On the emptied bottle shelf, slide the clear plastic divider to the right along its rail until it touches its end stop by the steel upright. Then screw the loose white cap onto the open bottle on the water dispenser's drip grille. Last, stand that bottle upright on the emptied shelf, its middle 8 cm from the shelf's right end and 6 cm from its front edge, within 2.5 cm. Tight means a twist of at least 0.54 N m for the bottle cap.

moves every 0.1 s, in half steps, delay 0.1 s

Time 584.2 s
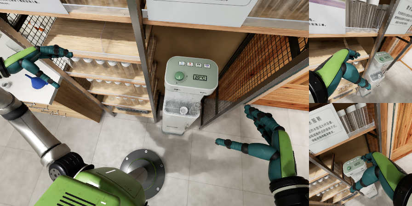C570 R547593267444559558573501569096t515488623i521606624m504606625r487607622l472604602e579638184 L419603319573568489476510403096t515512623i521394624m504394625r487393622l472396602e338649298

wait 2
Li501500500r500511501l500502501
Li502500500m501500500r500542494l502524507
Li502500500m502500500r502563467l506554496
Lr503551448l507561468
Lr502523457l505538455
Ll501511465
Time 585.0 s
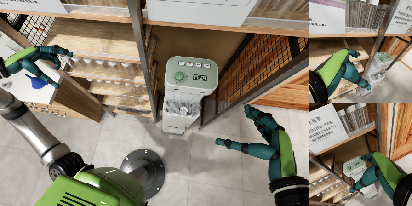C570 R547593267444559558573501569096t515488623i521606624m504606625r487607622l472604602e579638184 L419603319573568489476510403096t515512623i523394624m506394625r490460581l478459586e338649298

Ll500500486
Lr500500498l500499494
Lr500500498
Ri501500500r500489501l500498501 Lr500500498
Ri502500500m501500500r500458494l502476507 Lr500500498
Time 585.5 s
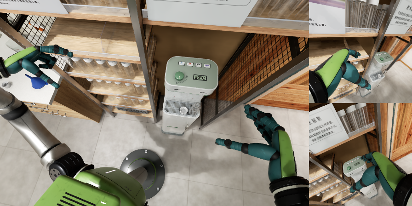C570 R547593267444559558573501569096t515488623i521606624m504606625r487604622l472604603e579638184 L419603319573568489476510403096t515512623i523394624m506394625r490461569l478461560e338649298

Ri502500500m502500500r502437467l506446496
Rm502500500r503450448l507439468 Lr500500498
Rr502477457l505462455 Lr500499499
Rl501489465 Lr500499499
Rl500500486
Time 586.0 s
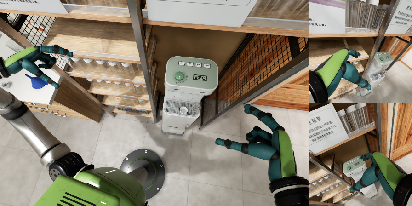C570 R547593267444559558573501569096t515488623i523606624m506606625r490539571l479538566e579638184 L419603319573568489476510403096t515512623i523394624m506394625r490460567l478461560e338649298

Rr500500498l500501494
Rr500500498 L499508509497500499500
Rr500500498 L495522523493500498500
Rr500500498 L490538541489502497500
L486554557484504497500
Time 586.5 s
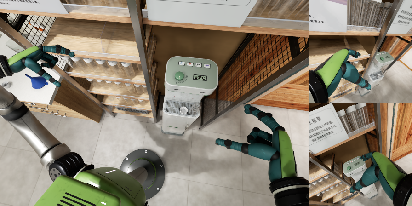C570 R547593267444559558573501569096t515488623i523606624m506606625r490539568l478539560e579638184 L418609326574566484475504403096t515512623i523394624m506394625r490460566l478461560e336652297

Rr500500498 L486562567479504494500
Rr500501499 L486566574479502494500
Rr500501499 L490562574482502495500
L498556578484502497500
L509546581489502497500
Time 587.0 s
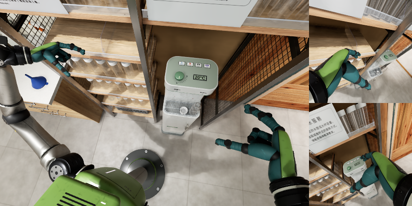C570 R547593267444559558573501569096t515488623i523606624m506606625r490540566l478539560e579638184 L415624343576559471472489405096t515512623i523394624m506394625r490460566l478461560e333659295

L517538581493500498500
L522528577
L525520574e531490530
L524514562500500500500
L517508541
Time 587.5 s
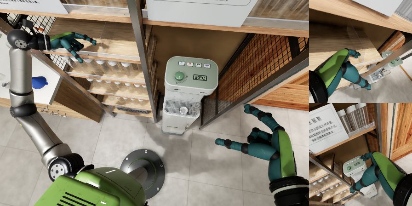C570 R547593267444559558573501569096t515488623i523606624m506606625r490540566l478539560e579638184 L421631363576557469471486405096t515512623i523394624m506394625r490460566l478461560e340658303

L512504524
hold
hold
hold
L502500499
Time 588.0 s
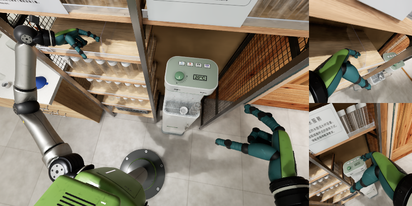C570 R547593267444559558573501569096t515488623i523606624m506606625r490540566l478539560e579638184 L423632366576557469471486405096t515512623i523394624m506394625r490460566l478461560e342657305

L516500497
L533502492
L549502489
L560500490
L572500488i501500500
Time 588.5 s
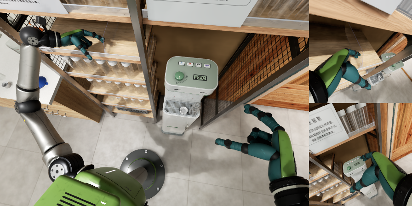C570 R547593267444559558573501569096t515488623i523606624m506606625r490540566l478539560e579638184 L432632364576557469472486405096t515512623i523394624m506394625r490460566l478461560e345657307

L582500487
L586500487
L586500486499500498500i502500500e536486522
L584500486e538484520
L580500487e543486522
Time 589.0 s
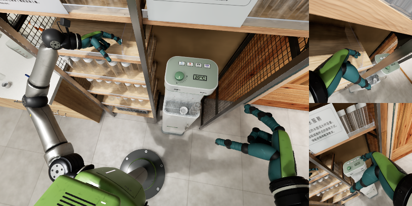C570 R547593267444559558573501569096t515488623i523606624m506606625r490540566l478539560e579638184 L454632361576557469472486405096t515512623i523394624m506394625r490460566l478461560e355654313

L574500489i501501500e540488521
L560500491
L544500492500500500500i501501500
L534500494i501502501
L530500495i501503501
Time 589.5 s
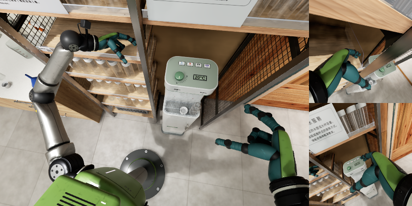C570 R547593267444559558573501569096t515488623i523606624m506606625r490540566l478539560e579638184 L469632358576557469472486405096t515512623i524394624m506394625r490460566l478461560e364652317

L524500497
L516502497
Li502504501
Li503505502
Li504506502
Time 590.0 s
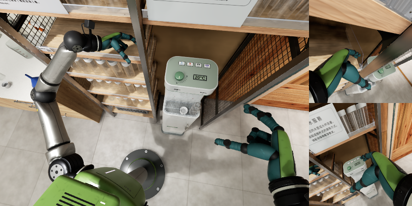C570 R546593267444559558573501569096t515488623i523606624m506606625r490540566l478539560e579638184 L471631359577557471474487404096t515512623i521396624m506394625r490460566l478461560e365651318

L508504493t500497501i503508503m500503500
L495502483t500495501i502505501m500505500
L475500468i502505501m500505500
L458500446499498503500t500497501i501502500m501500500
L452506427501488502500t500492502i500497499m500503500r500500499l501500499
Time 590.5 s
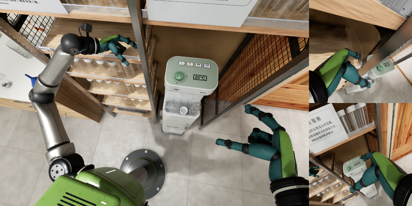C570 R547593267444559558573501569096t515488623i523606624m506606625r490540566l478539560e579638184 L467632352577557471474486404091t515507624i523405627m506398625r490460566l478461560e359652315

L472518410503480503500t500483503i500501500m500507501r500500497l501500497
L494532401502476506500t500500499i501496498m500502500r501500500l501500500e462492474
L517554413502478508500t500498500m500502500r501500500l501500500e484490488
L531570433504484507500t500509498i501490497m500498499r500500502l500500501
L545584456504492507500i500494498
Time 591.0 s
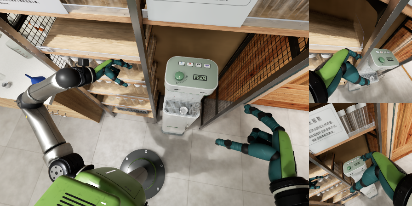C570 R547593267444559558573501569096t515488623i523606624m506606625r490540566l478539560e579638184 L466643330578561488494489401082t515501625i524405627m506402625r491460566l479461559e351652310

L552590473502496508500i500496498
L554590485502500508500i500497498m500499500
L555592489505502509500e542514527
L556590491505502509500e546514525
L556590491504502507500e553520527
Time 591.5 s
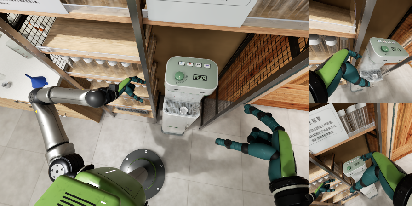C570 R547593267444559558573501569096t515488623i523606624m506606625r490540566l478539560e579638184 L482670325573568492495493400088t515505624i523405627m506401625r490460566l479461559e362656317

L556592491504502507500e557526528
L556592491504502507500e560530525
L556590493504500507500e564534524
L556590493504500507500e567536521
L556590493504502507500e566538517
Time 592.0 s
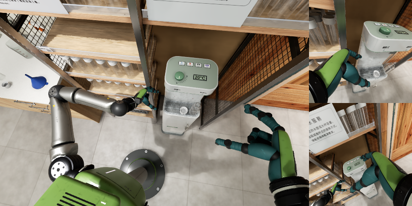C570 R547593267444559558573501569096t515488623i523606624m506606625r490540566l478539560e579638184 L496693323569572493494496400088t515505624i523405627m506401625r490460566l479461559e379664324

L556590493504502505500e567540512
L558584496504500505500e568540508
L561582500504500505500e569542505
L562578503503500503500e567540500
L561574508
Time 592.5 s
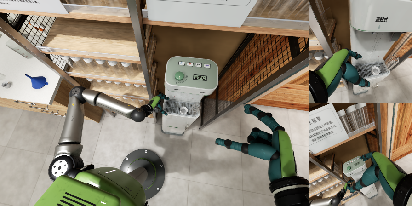C570 R547593267444559558573501569096t515488623i523606624m506606625r490540566l478539560e579638184 L512717322565576495493499400088t515505624i523405627m506401625r490460566l479461559e398675326

L562568512501500502500
L563566514501500502500
L564562516e562530489
L558554517
L545540515
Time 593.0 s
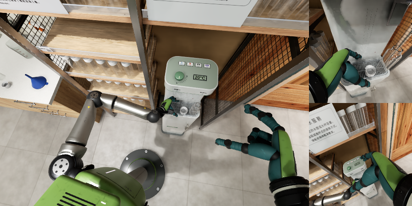C570 R547593267444559558573501569096t515488623i523606624m506606625r490540566l478539560e579638184 L529734325564577495492500400088t515505624i523405627m506401625r490460566l479461559e414685323

L531526511
L514512506
hold
hold
hold
hold
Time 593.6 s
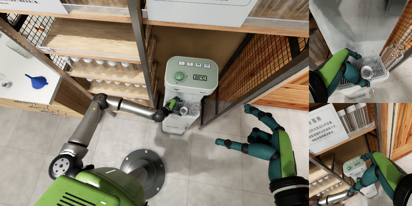C570 R547593267444559558573501569096t515488623i523606624m506606625r490540566l478539560e579638184 L533738327564577495492500400088t515505624i523405627m506401625r490460566l479461559e418687321

L506514500t500495500m500505500
L514528498
L520538496m500505500e524518488
L522540497t500496500m500505500e527518487
L520540498t500496500m500505500e524520488
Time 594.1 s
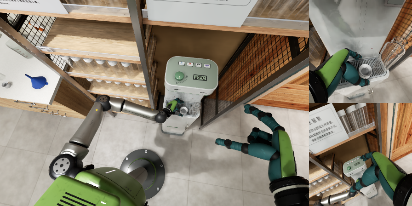C570 R547593267444559558573501569096t515488623i523606624m506606625r490540566l478539560e579638184 L537745326564577495492500400079t515500625i523405627m506407625r490460566l479461559e423691319

L516534497t500496500i501495498m500505500
L511524501t500496500i501491498m500505500
L510520499t500496500m500505500
Lt500496500i500493498m500505500
Lt500496500m500505500
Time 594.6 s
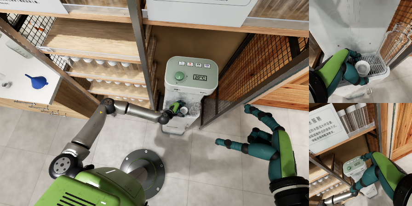C570 R547593267444559558573501569096t515488623i523606624m506606625r490540566l478539560e579638184 L540751326564576495492500400072t515494625i524398626m506414625r490460566l479461559e426695317

Lt500496500m500505500
L500502500t500496500m500505501
Lt500497500m500505500
Lt500497500m500505500
Lt500497500m499505500
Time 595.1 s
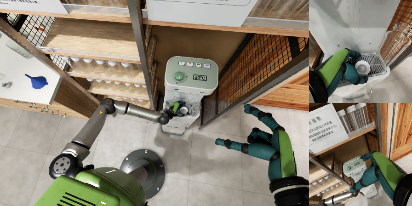C570 R547593267444559558573501569096t515488623i523606624m506606625r490540566l478539560e579638184 L540752326564577495492500400065t515489625i524397625m507421625r490460566l479461559e426695317

Lt500497500m499505500
Lt500497500m500505500
Lt500494499i500503501m500504499r500500499
Lt501476496i499512503m499511497r500500497l500500498
Lt503461489i499521503m499518493
Lt503460487i499520503m499521492r500500497l501500497
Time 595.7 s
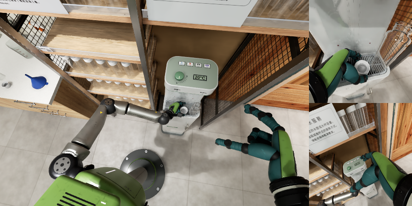C570 R547593267444559558573501569096t515488623i523606624m506606625r490540566l478539560e579638184 L540752326564576495492500400055t516483624i523404627m506423626r490460565l479461558e426695317

Lt502462487i499515500m499528490r500500497
Lt500465488i500510499m499532489r500500497l501499497
Lr500500497
Lt500464487i500506500r500500497l500500498
Li500504500l500500498
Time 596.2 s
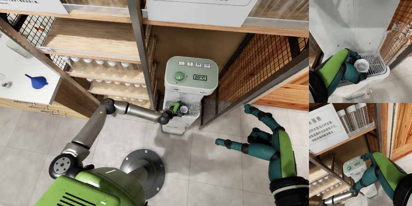C570 R547593267444559558573501569096t515488623i523606624m506606625r490540566l478539560e579638184 L540751326564576495492500400044t518479624i523419628m506420626r490460560l479460554e426695317

Lt499464487r500499497l500500498
hold
hold
R499520503505498503500t500505501i500492501m500495500 L493482498r499499499l500499499
R496542508510496505500 L486460490497498497500
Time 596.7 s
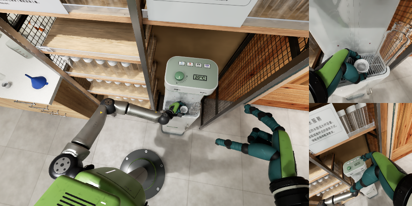C570 R547594267443558559572501569096t515489623i523603625m506605625r490540566l478539560e580639183 L540750326564577495492500400045t517479624i523419628m505420626r490459557l479460552e425695317

R495568512514494506500t500504501i501493501m500495500 L473446467493498490500e463484516
R495584516519494509500t500506500m500495500 L457448442488500483500t499464487r500498499l500499499e449494516
R495596518523492512500t500505500i500499500m500495500 L447448431486498477500e438506511
R493602519524492511500t500508501i500497500m500497500r500500499l501500499 L446446429485498473500e437514507
R493604519524492509500t500501500i500500499m500498500 L451442438483500472500e437520501
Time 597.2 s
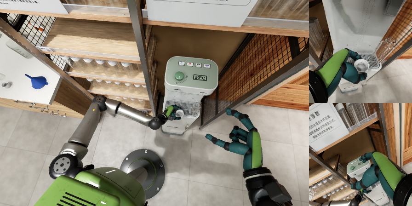C570 R545617272436542564568493573083t515498624i524596626m506597625r490540566l479539560e582658166 L528735311576564490494491401045t516479624i523419628m505420626r490457556l478458551e412694321

R491604519524492511500t500499500i500501500 L457438449480500469500e434544489
R493604519524492511500 L464440465479498467500e435564479
R493602519523490512500 L469440481482498468500e440568471
R491602519523490512500 L474440489482498468500t498464487e447566466
R491600519524492511500 L478442496481498466500e455562464
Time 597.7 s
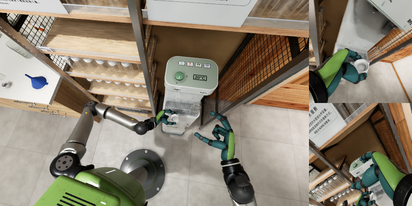C570 R542647279427518566563482576084t515497624i524597626m506596625r490540566l479539559e578666149 L519716302592534481490474404045t515479624i523419628m505420626r490457556l478458551e395709315

R493588517522494510500 L484450501482498470500e466554465
R492576515517494507500 L487458504486498475500e477546467
R492570515517494507500 L489462504486498477500e483544467
R493584519519494509500e509536529 L488454502483498474500t501464487m500533488e487552458
R494596521522494510500 L486448502482498470500e493558450
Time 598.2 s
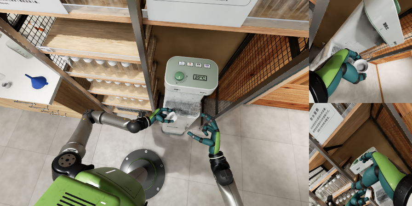C570 R540666283423502563561474575084t515497624i524597626m506596625r490540566l479539559e579672152 L516703302597510479484464408045t514479624i523419628m505420626r490457556l478458551e389722306

R492602521523492512500 L484444503482498468500e499560444
R486600523525492513500 L485444505481498466500e505552448
R474592529527490512500 L487448504482498470500e510544453
R461570535527490512500 L489456504485498473500e517540455
R448538540525490513500 L490468501490498480500e517532461
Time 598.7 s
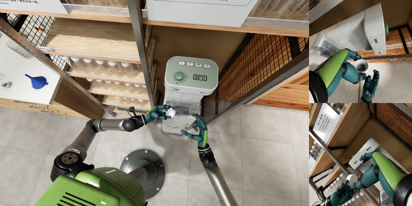C570 R535690290419479554558462572084t515497624i524597626m506596625r490540566l479539559e580691170 L512688303596480482474454415045t514479624i523419628m505420626r490457556l478458551e390735293

R439508540524492511500 L494480500492498488500e514522472
R447494531519494509500 L498490501e510512484
R466490519510498505500
R484492509505500503500
R495496504 Lt502464487i499505499
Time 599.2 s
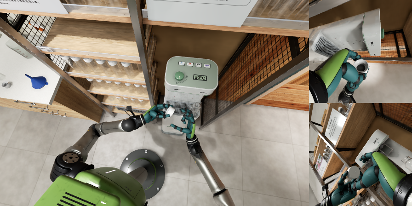C570 R524689297418466547558456569084t515497624i524597626m506596625r490540566l479539559e577702184 L511685304595474483472453416045t514479624i523419628m505420626r490457556l478458551e392738289

hold
R500500500
R499500503t500503500i500498500m500497500
R489496512t500505500i500496500m500495500
R476490522i500496500m500495500
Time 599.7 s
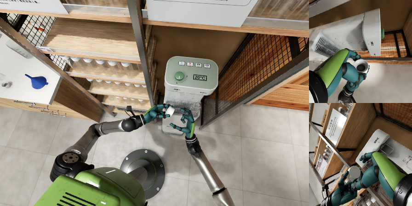C570 R523689298418466547558456569079t515500624i524594626m506594625r490540566l479539559e577703185 L511685304595474483472453416044t514479624i522419627m505420626r490457556l478458551e392738289

R469488527t500505500i500496500m500495500
R468488525t500504500i500496500m500495500
R473488519t500505500i500496500m500495500
R477488514t500504500i500496500m500495500
R485494507t500504500i500496500m500495500
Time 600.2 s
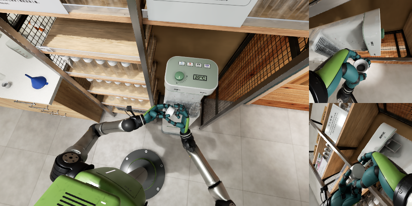C570 R515686304418466546558456569065t515507624i524588626m506586625r490540566l479539559e574707192 L511685304595474483473453416044t514479624i522419627m505420626r490457556l478458551e392738289

Rt500504500i500496500m500495500
Rt500504500i500496500m500495500
Rt500504500i500496500m500495500
Rt500504500i500496500m500495500
Rt500504500i500495500m500495500
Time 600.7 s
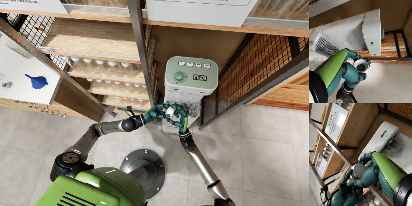C570 R514686304418466546558456569053t515512624i524582626m506579625r490540566l479539559e574707192 L511685304595474483472453416044t514479624i522419627m505420626r490457556l478458551e392738289

Rt500499500i500495500m500495500
Ri500495500m500495500
Ri500495500m500494500
Ri500495500 Li499504500m501533487
Rt500502500i500499500m500498499
Rt501518498i499492499m500491497r500500499l500500499
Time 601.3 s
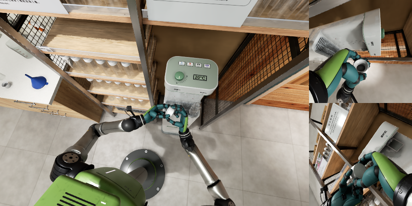C570 R514685304418466547558456569050t515511625i524575626m506575626r490540566l479539559e574707192 L511685303595474483473453416045t514479624i522419627m506420626r490457556l478458551e392739289

Rt502535492i498484496m500484494r500500497l500500498
Rt504544486i498478494m499477491l501500497
Rr500500497 Lt501472492i499503500m499525492
Rt504544486i497476493m499475491r500500497l501501498 L498498501t500490498i500501500m500509498
Rl500500498 Lt500501500i500499500m500500501
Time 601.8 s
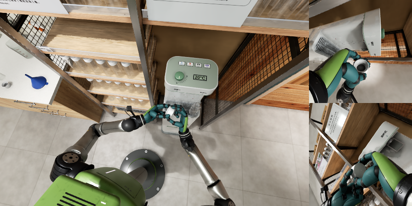C570 R514685304418466546558456569045t515515624i524574626m506575625r490540562l479539556e574707192 L511685304595474483473453416045t514479624i522419628m506419626r490457556l478458551e392738289

Rr500500497l500500498 L498498501t500501500i500499500m501499500
L496498501t500501500i500498501m501499500
Rt504544485i498476493r500501497l500501498 Lt500502500i500498501m500498500
L497498503t500507500i500492501m500496500r500501501l500501501
L497498503t501517500i501484498m500490499r500501502
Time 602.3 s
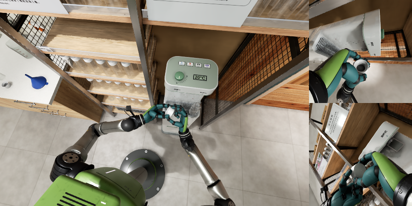C570 R514686304418466546558456569044t515514625i524574625m506574626r490540558l479540553e574707192 L510685304595474483472453416052t514482624i522416628m507416626r490457556l478458551e392738289

Rr500501499l500501498 L493496504t501521500i502481496m500486499r500502506l500501504
L480492510t501518500m500487499r500501504
L468488518m500493500l501501506
Rr499501499 L460496532506500505500r500502503
L463508543512500511500i501496499r500502504l501501504e435456533
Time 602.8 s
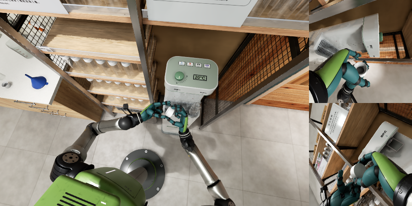C570 R514686304418466547558456569044t515514625i524573625m506574626r490541557l478541551e574707192 L505683307595474483473453416092t515506624i523399626m507400626r490459561l478460556e384735292

L487530544519500519500i501495499
R502500499 L512550538522502524500i500496499r500500502
R510500497496500495500 L527562533523502526500r500499501
R515502495493502490500 L529564533525500526500r500499501
R526502490490506482500 L531564532525500526500i500501500r500499501
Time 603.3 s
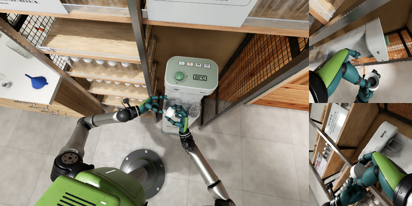C570 R515686304418469547557456569044t515514625i524573625m506573626r490542556l478541551e575705190 L506695318598497480480465408095t515507624i524394624m507400626r490460565l479461559e379727299

R535502485486508477500 L532564530523500526500i500503501e519486519
R541504483483508472500 L538566528526500528500i500504501e529488520
R543504482482510470500 L546566525525500526500i500504501e540494515
R545504482482510470500 L555568520523500526500
R543504484482510470500 L559564515520500523500
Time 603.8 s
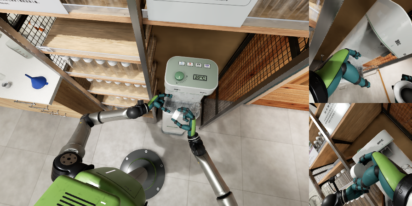C570 R525688300418496557551453572044t515514625i524573625m506573626r490542556l478541551e580693177 L516714326595525482486484402092t515507624i523399626m507400626r490460566l479461559e388725303

R541502485482508470500 L563560507519498519500
R543502484482508470500 L570558501516498518500
R541504483482510470500 L570548495513500515500e572504496
R541504483482510470500 L567542493511500513500e568502495
R541504483482508470500 L553532494507500508500e554504491
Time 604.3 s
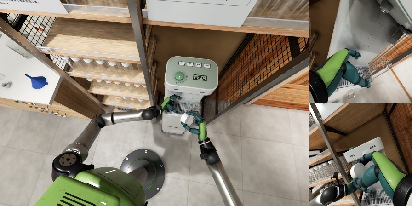C570 R537690295426528561545452576044t515514625i524573625m506573626r490542556l478541551e582681166 L534730327589543487487497401092t515507624i523400626m507400626r490460566l479461559e407727302

R539504485482508470500 L534520495506498505500e535504491
R532502488485508473500 L516510497503498503500
R526502490487508479500t505545484m499477491r500501499
R520504491491506484500
R513502494494502489500
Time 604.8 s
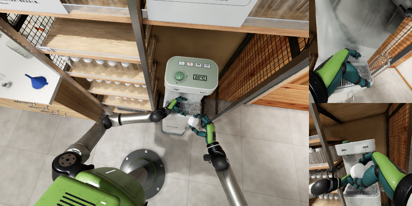C570 R547692292441553561540454579044t516514625i524573625m506574626r490542556l478541551e582668162 L541734326588547489488500401092t515507624i523400626m507400626r490460566l479461559e412727301

R508500498496500495500
hold
hold
L514502498t500499500
L530506497t500495500i500504500m500504500
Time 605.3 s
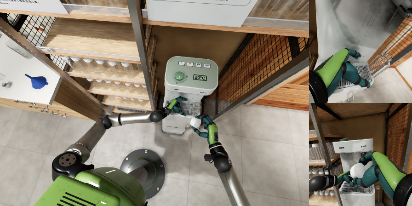C570 R548692291443556560539454580044t516514624i524573625m506574626r490543556l478541551e582664162 L541734326588547489488500401092t515507624i523400626m507400626r490460566l479461559e413727301

R500500500 L544506494t500495500
L550506493t500495500i500504500m500504500
L546504494t500496500i500503500m500504500
L540504494t500495500i500503500m500504500
L530504497t500495500i500503500m500504500e529492497
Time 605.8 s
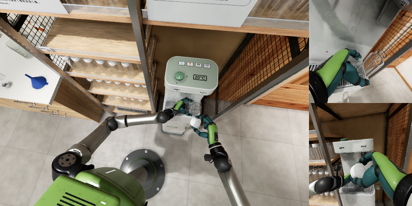C570 R548692291443556560539454580044t516514624i524573625m506574626r490543556l478541551e582664162 L553736324588547489488500401079t515499624i523406626m507406626r490460566l479461559e424727297

L524502497t500495500i500503500m500505500
L512502498t500496500i500503500m500505500
Lt500496500i500503500m500505500
L500500500t500496500i500503500m500505500
Lt500496500i500503500m500505500
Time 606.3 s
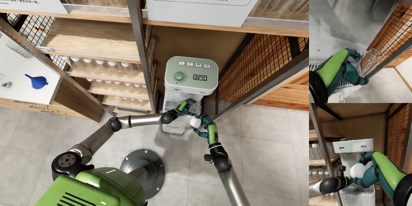C570 R548692291442556560539454580044t516514624i524573625m506574626r490543556l478541551e582664162 L557737324588547489488500401066t515493624i523410626m507413626r490460566l479461559e427726297

Lt500496500i500503500m500505500
Lt500496500i500503500m500505500
Lt500496500i501503500m500505500
Lt500496500i501504500m500506500
Lt500501500i500504500m500506500
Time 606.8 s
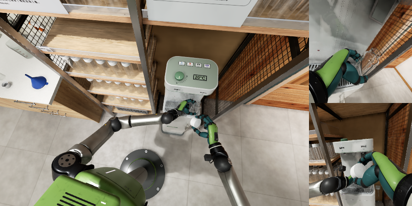C570 R548692291442556560539454580044t516514624i524573625m506574626r490543556l478541551e582664162 L557736324588547489488500401055t515488624i524415626m507421626r490460566l479461559e428726297

Li500504500m500502500
Li500505500
Li500505500m500500499
Li500505500
Li500506500
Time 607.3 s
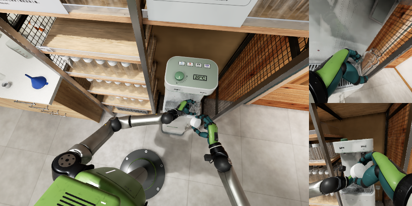C570 R548692291442556560539454580044t516514624i524573625m506574626r490543556l478541551e582664162 L557736324588547489488500401052t515489624i524422626m507423626r490460566l479461559e428726297

Li500502500
Lt501483498i499508498m500508498r500500499l500500499
Lt502466493i498515497m499515496r500500497l500500497
Lt504455486i498522494m499520493
Lr500500497l501499497
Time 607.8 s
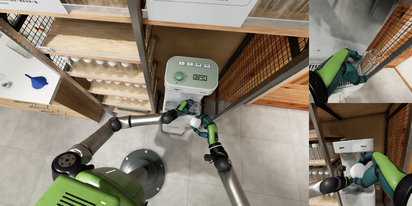C570 R548692291442556560539454580044t516514624i524573625m506574626r490543556l478541551e582664162 L557736324588547489488500401046t515486624i524425625m506425625r490460564l479461557e428726297

Lt504456485i498524493m499522492r500500497l501499498
Lm499522493r500500497l501499498
L498496501r500500497l500500498
L493482498500502500500
L484466490503502503500r500499497l500500498
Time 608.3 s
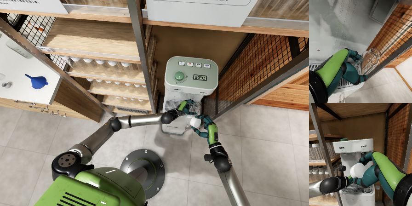C570 R548692291442556560539454580044t516514624i524573625m506574626r490543556l478541551e582664162 L556736324587547489488500401045t515485624i524425625m506425625r490460560l479460554e427726297

L464466467507504510500
Rt503545485m500477492 L445476446509510516500e455494523
L436478445513512521500r499499499l500499499e453484530
L439476454517514526500e461474535
L451476470517516528500e474464538
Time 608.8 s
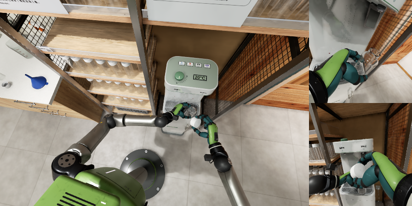C570 R548692291442556560539454580044t515514625i525573625m508574626r490543556l478541551e582664162 L544729313580559488481507402045t515485624i524425625m506425625r490459557l479459552e417722304

L462474485517516528500r500499499l500499499e483456539
L467474496517516528500e491450537
L471472501517516528500e494446535
L475472506517516528500
L478470509517516528500
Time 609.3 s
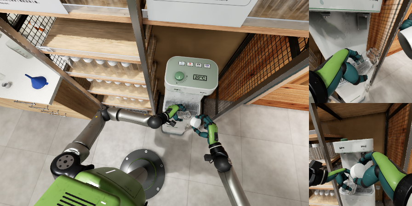C570 R548692291442556560539454580044t515514624i525573625m508574626r490543556l478541551e582664162 L533723311560580490464515408045t515486624i524425625m506425625r490458556l478458551e414709314

L480472510517514526500
Rt505545484i496476493 L480472510517514528500
L482472508517516528500
L487470504517514526500
L498466494517514526500e530444514
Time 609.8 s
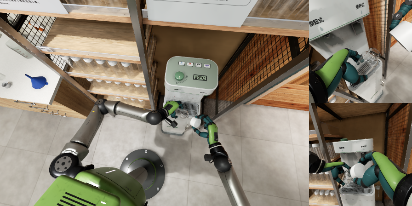C570 R548692291442556560539454580044t515514624i524573625m508574626r490543556l478541551e582664162 L527716313536593498447518417045t515486624i524425625m506425625r490458556l478458551e417696319

L510466484514512525500e540446508
L515472481512510519500e542460499
L517478482508506512500e535472497
Rt506545484 L511488488
L505494494501502502500
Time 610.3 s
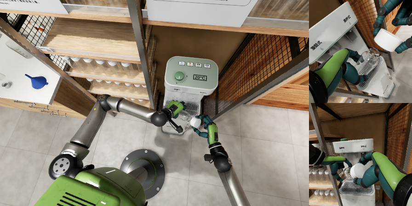C570 R548692291442556560539454580044t515514624i524573625m508574626r490543556l478541551e582664162 L529709310520598506438517424045t515486624i524425625m506425625r490458556l478458551e426686319

hold
hold
L510494493500502500500
L519488486500504500500
L522486483502504499500
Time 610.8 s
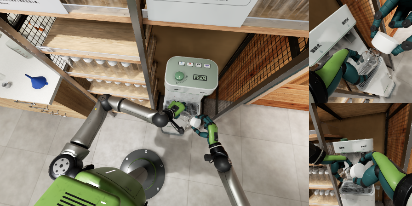C570 R548692291442556560539454580044t517514625i524574625m508573626r490543556l478541551e582664162 L531708308519598505436517425045t515486624i524425625m506425625r490458556l478458551e428686319

L522486483
L517486486
L513488488500502500500
L509490489
R500500500498504501500 L508490491
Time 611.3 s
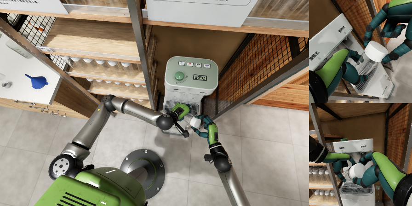C570 R548692291442556560539454580044t518514625i524574625m508573626r490543556l478541551e582664162 L535705305520598506435518426045t516486624i524425625m505425625r490458556l478458551e433684317

R500502500487514512500 L505490494501498497500
R498504501473526527500 L503492495503498497500
R497504503457540543500e503496510 L501492496505498496500
R499504503446550555500e506482525 L501492496505498494500
R497502503442556560500e509476541 L499492496t502456485i497524494m501521492r500499500
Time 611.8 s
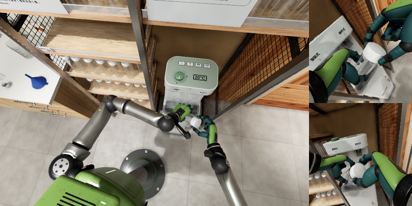C570 R549692291443556561565485575044t518514625i524573625m508573626r490543556l478541551e582665162 L536704304520598508437520425045t516486624i524425625m505425625r490458556l478458551e434684317

R497504503438560564500e510470558 L499494496503500495500
R497502503434562565500 L501494497505500494500
R497502503434560565500 L501494496505500496500
R497502503435560567500 L501496496503498497500
R497502503437560566500t504546484i497478493m498479492 L503496497503498495500t500456485i498525493
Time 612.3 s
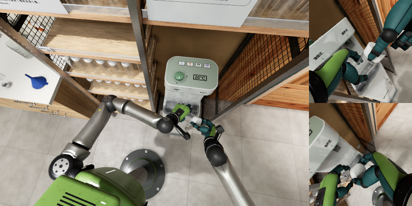C570 R549692291443556561578561517044t516513624i524573625m508573626r490543556l478541551e584657179 L535703305523597512440524424046t516485624i523424626m506425625r490457556l478458551e434684317

R497502503436560564500e496470573 L503496497505500494500
R497502503436560564500e492476568 L503496495505500494500
R497502503435562567500e493488563 L503498495505500494500
R499502503435562567500e493500557 L503498497503500497500
R499502503435562567500e494508548 L503498497503500497500
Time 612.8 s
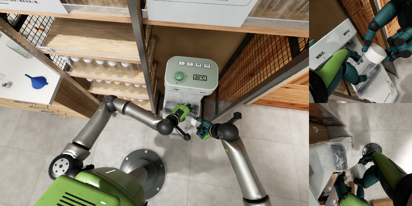C570 R548692291443556561518580443044t514514624i524573625m506573626r490543556l478541551e582653195 L536703305526595515443528423046t514485624i523424626m507425625r490457556l478458551e434684317

R499502503437562566500e495514537 L503498495505498494500
R497504503437562566500e498522528 L503500495
R499504503439560565500e501528516 L503500495503500497500
R499504503439562565500e503532503 L502500493503498497500
R499502503437562566500e507532487 L502500493505498494500
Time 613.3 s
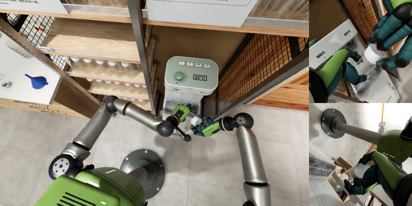C570 R548692291443556560441523423044t514514624i524573625m506574626r490543556l478541551e582659200 L537703305528594518445531422046t513485624i523424626m507424625r490457556l478458551e435685316

R499502503437562566500 L501500491505500494500
R499504503437562566500 L500498494503500495500t505457486m499523492
R501504502437564566500 L499498492503498497500
R501504502437564566500 L501498491505498496500
R500504500439564565500e504514427 L499498492505498496500
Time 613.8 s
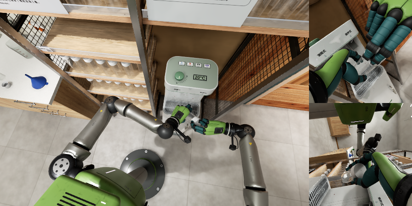C570 R548692291443556560421444477044t515514624i524574625m507574626r490543556l478541551e584667189 L537704305530593522449535422046t513485624i523424626m507424625r490457556l478458551e436686316

R500504500437564566500 L498496492503498495500
R501502502436564564500 L498494492503498495500
R501504502436564564500 L498494494505498496500
R500504500434566565500 L498494492505498496500
R500504500436564564500 L498494492505498496500
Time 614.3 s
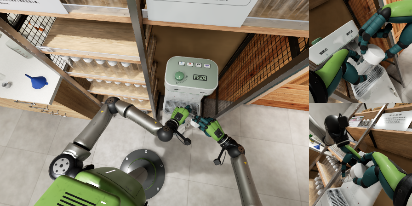C570 R548692291442556560477419554044t516514624i524573625m507573626r490543556l478541551e583668168 L536704304533591526452539421046t514485624i523424626m506424625r490457556l478458551e436687315

R500504500436562564500 L498494494505498496500
R500504500436562564500 L498494494503500497500
R501502502436564564500 L499494496505500494500
R498502501436562562500 L497494497505498494500e499494503
R498504501436560562500e504472526 L499496496503498497500
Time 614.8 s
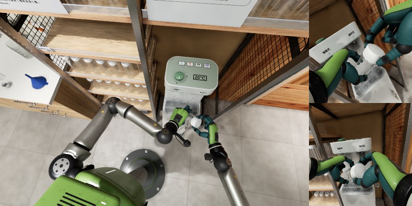C570 R549692291443555561556472578044t516514624i524573625m507573626r490543556l478541551e582662162 L536703303535589529456543421046t516485624i523424626m506425625r490457556l478458551e436687315

R498502501434562565500e508470544 L499496498505498496500
R498502501434562565500e506460559 L499496498
R498500501438560562500e504454566 L499496498503500497500
R498502501446552555500t510545484i497478494m499477492e500458561 L500496500503500497500
R498500501454542546500
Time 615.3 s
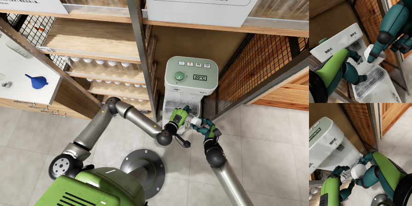C570 R548692291443555561581550530043t506515623i525572625m508575626r490543556l478541551e583653175 L536703303536588531458546421046t512485624i523425626m507424626r490457556l478458551e437686315

R498500501467530534500t520545485m497474491
R498500501478520522500t523545485m497474490 Lt509458486m499525490
R500498500485510513500t525545484
Rt526545484
hold
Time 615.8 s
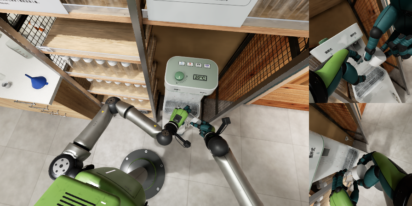C570 R548692291444556560572570502042t502516623i525570625m507575626r490543556l478541551e583649181 L536702303536588531458545421045t510484624i523425626m508423626r490457556l478458551e437686315

R500500500 Lt511458486m498526489
Rt519536492i496485496m498480493
Rt508512499i498495499m499493498
R501498497t500499500i500501500m500501500
R501498497t501499500 Lt512458486
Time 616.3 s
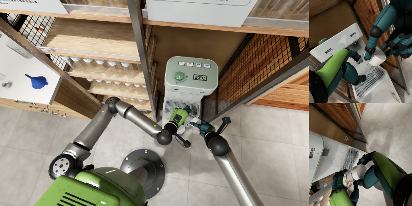C570 R548692291443556560572570502044t501515623i525571625m507576626r490543556l478541551e583649181 L536702303536588531457545421045t512484624i524425626m508424626r490457556l478458551e437686315

R501498497t502498500i500502500m500501500
R501500497t502498500i500503500m500501500
R501498497t503495500i499505500m500505500r500499501l500499501 Lt505455485i498523494m498522491
R503498497t507494501i499512500m500509499r500497503l501498503
R505494494t509491501i499519500m500512499r500498506l501498505
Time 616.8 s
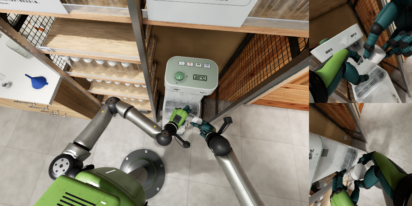C570 R549692290443556560571571501054t504510623i525577625m507580627r490542556l478541551e583649180 L536702304537587532458547422045t520486624i523425625m507427625r490457556l478458551e436686315

R514486485t508489501i498519500m499515499 Lt501455485m499520492
R525476473t505487501i499515500m499515500r500500503 L498498501
R539468463t503491500i499506500m499509499r500500502l500501503 L483492505496498495500
R549464455t502496500r500500502 L464486511490496488500t500455485
R557470448r500500502l500500503 L441474519484496482500
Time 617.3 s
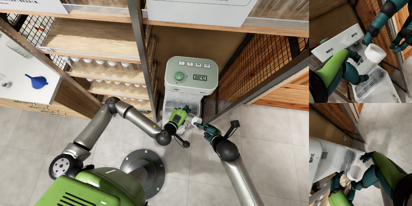C570 R556686284443556560570571501090t514494624i524600625m506599625r490540563l478539557e582652170 L533701304539587531461546421045t519486624i523425626m506427625r490457556l478458551e432688317

R562478445r500500502 L426462524481496479500e416512527
R563484447r500500502 L419450528481496479500e412500526
R562484449r500500502 L417442528483496480500e410496522
R550488459 L417434528484496482500e415490516
R533494473 L419430528484496484500e418486513
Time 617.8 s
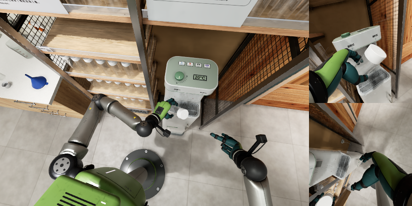C570 R572680269443556560570571501090t515494624i524599625m506600625r490540566l478539559e580658157 L513689311554582519472539412046t516486624i523425626m506426625r490457556l478458551e409689323

R517498488 L419428528487496485500e419482509
R505498496500502500500 L419428528487496485500e417482503
L421430527486496483500e418482499
L419428528486498483500t502455485m500522491e415480496
L421430527487498485500e417480490
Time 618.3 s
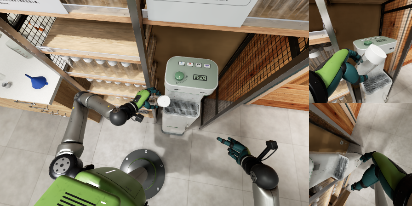C570 R575680267443556560570571501090t515494624i524599625m506600625r490540566l478539559e579658155 L492669318566574510480530407046t516486624i523425626m506426625r490457556l478458551e386684323

L421430527487496485500e420482485
L421430527486496483500e423482482
L419430528484496484500e424482478
L421432527485496486500e430482476
L422430527486496483500
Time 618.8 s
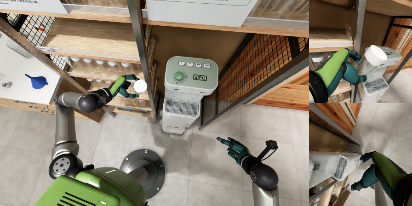C570 R575680267443556560570571501090t515494624i524599625m506600625r490540566l478539559e579658155 L470650326576565503487519403045t513486624i524426626m507425625r490457556l478458551e365679318

L426430530486496483500
L434430536486492483500
L454430546489482485500
L478432555489476485500
L504442558491472486500t507456485m498523491
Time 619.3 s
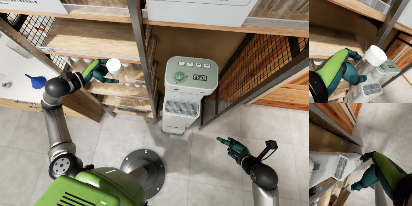C570 R575680267443556560571571501090t515494624i524599625m506600625r490540566l478539559e579658155 L454630336585553504500509400045t513486624i524426626m507425625r490457556l478458551e359673316

L521456552493470492500
L523470539496476495500
L519482526499484496500
L510492512499492498500
hold
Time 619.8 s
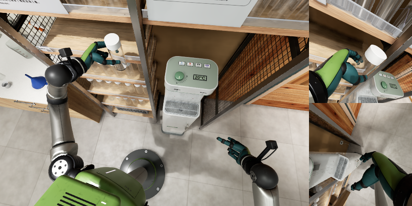C570 R575680267443556560571571501090t515494624i524599625m506600625r490540566l478539559e579658155 L458621348586547519520503402046t514486624i523425626m506425625r490457556l478458551e370667321

hold
hold
L500502519500498494500
L503502541499498490500
L506502559499498490500
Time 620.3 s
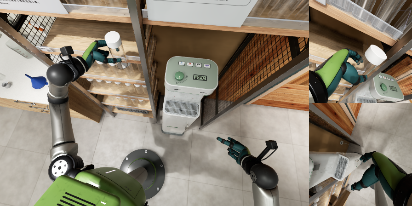C570 R575680267443556560571571501090t515494624i524599625m506600625r490540566l478539559e579658155 L458621351587545520522502402046t514486624i523425626m506425625r490457556l478458551e370669321

L509498568
L511500574
L510500577e514498506
L510504572499500498500
L510510564
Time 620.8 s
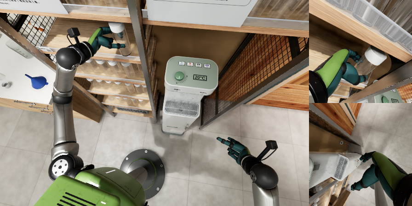C570 R575680267443556560571571501090t515494624i524599625m506600625r490540566l478539559e579658155 L461621370588542520522501402046t514486624i523425626m506425625r490457556l478458551e374670322

L507526542
L502538518
L497536505
L500530500
L500520500
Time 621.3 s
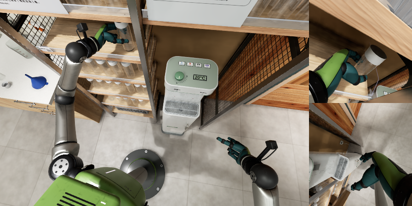C570 R575680267443556560571571501090t515494624i524599625m506600625r490540566l478539559e579658155 L462629378589542520522501402046t514486624i523425626m506425625r490457556l478458551e373676322

L499514498
hold
L500508500
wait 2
Lt501476496i499512498m499512497
L501506502t499500500i500501500m500501500
L501504502t500501500i500499500m500499500
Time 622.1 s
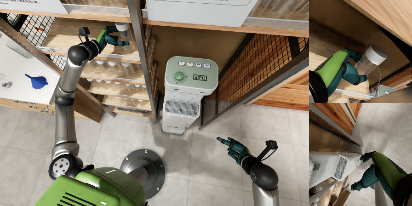C570 R575680267443556560571571501090t515494624i524599625m506600625r490540566l478539559e579658155 L462631378589541521522501402047t516487625i524425626m506425625r490457556l478458551e372677321

Lt500501500i500498500m500498500
L502502499t500501500i500498500m500498500
L500498500t500501500i500497500m500497500
L497496499t499505500i500493500m500492500r500502503l500501503
L493496498t499508500i500488500m500487500r500501503
L477496495t499511500i500485500m500484500r500502506l501502506
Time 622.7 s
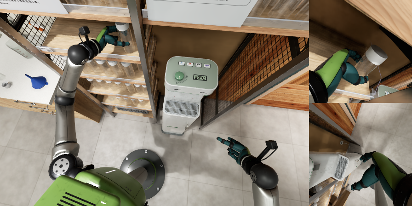C570 R575680267443556560571571501090t515494624i524599625m506600625r490540566l478539559e579658155 L462630377589542520522501402059t516492625i524418626m506418625r490458558l478459552e372676321

L461496489t500513500i500484500m500484500r500500504l500501503
L444496482t500509500i500490500m500491500r500500504l500500503
L439494473r500500502l500500502e442496474
L441494454r500500502
L449494432r500500502
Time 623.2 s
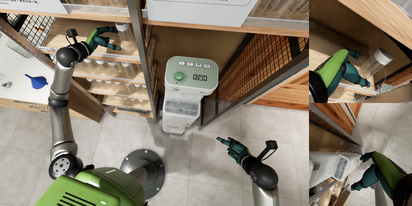C570 R575680267443556560570571501090t515494624i524599625m506600625r490540566l478539559e579658155 L449629373589541520522500403091t515506625i524400626m506401625r490459564l478460558e359676316

L458496419l501500501
L461496416t500499500r500501501
L463498417r500501501l500501501
L467498422l500501501
L476498443e459486469
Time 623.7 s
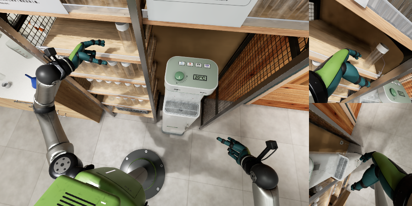C570 R575680267443556560570571501090t515494624i524599625m506600625r490540566l478539559e579658155 L437628351589541521523501403090t515505625i524401626m506401625r490460566l479461559e344674306

L485498465
L493498483
L498500494
hold
L500500500
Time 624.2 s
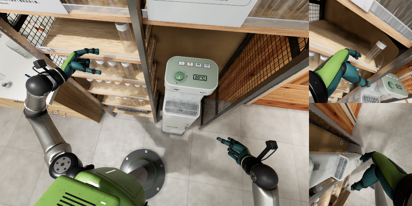C570 R575680267443556560570571501090t515494624i524599625m506600625r490540566l478539559e579658155 L434628344589541520522500402090t515505625i524401626m506401625r490460566l479461560e341673304

hold
hold
hold
hold
hold
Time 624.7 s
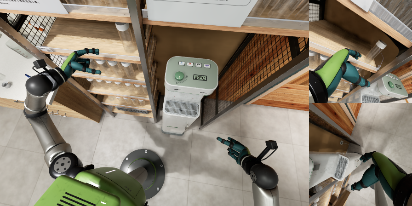C570 R575680267443556560571571501090t515494624i524599625m506600625r490540566l478539559e579658155 L434628344589542520522500402090t515505625i524401626m506401625r490460566l479461560e341673304

hold
hold
hold
hold
hold
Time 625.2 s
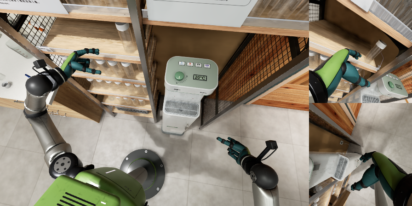C570 R575680267443556560571571501090t515494624i524599625m506600625r490540566l478539559e579658155 L434628344589542520522500402090t515505625i524401626m506401625r490460566l479461560e341673304

done
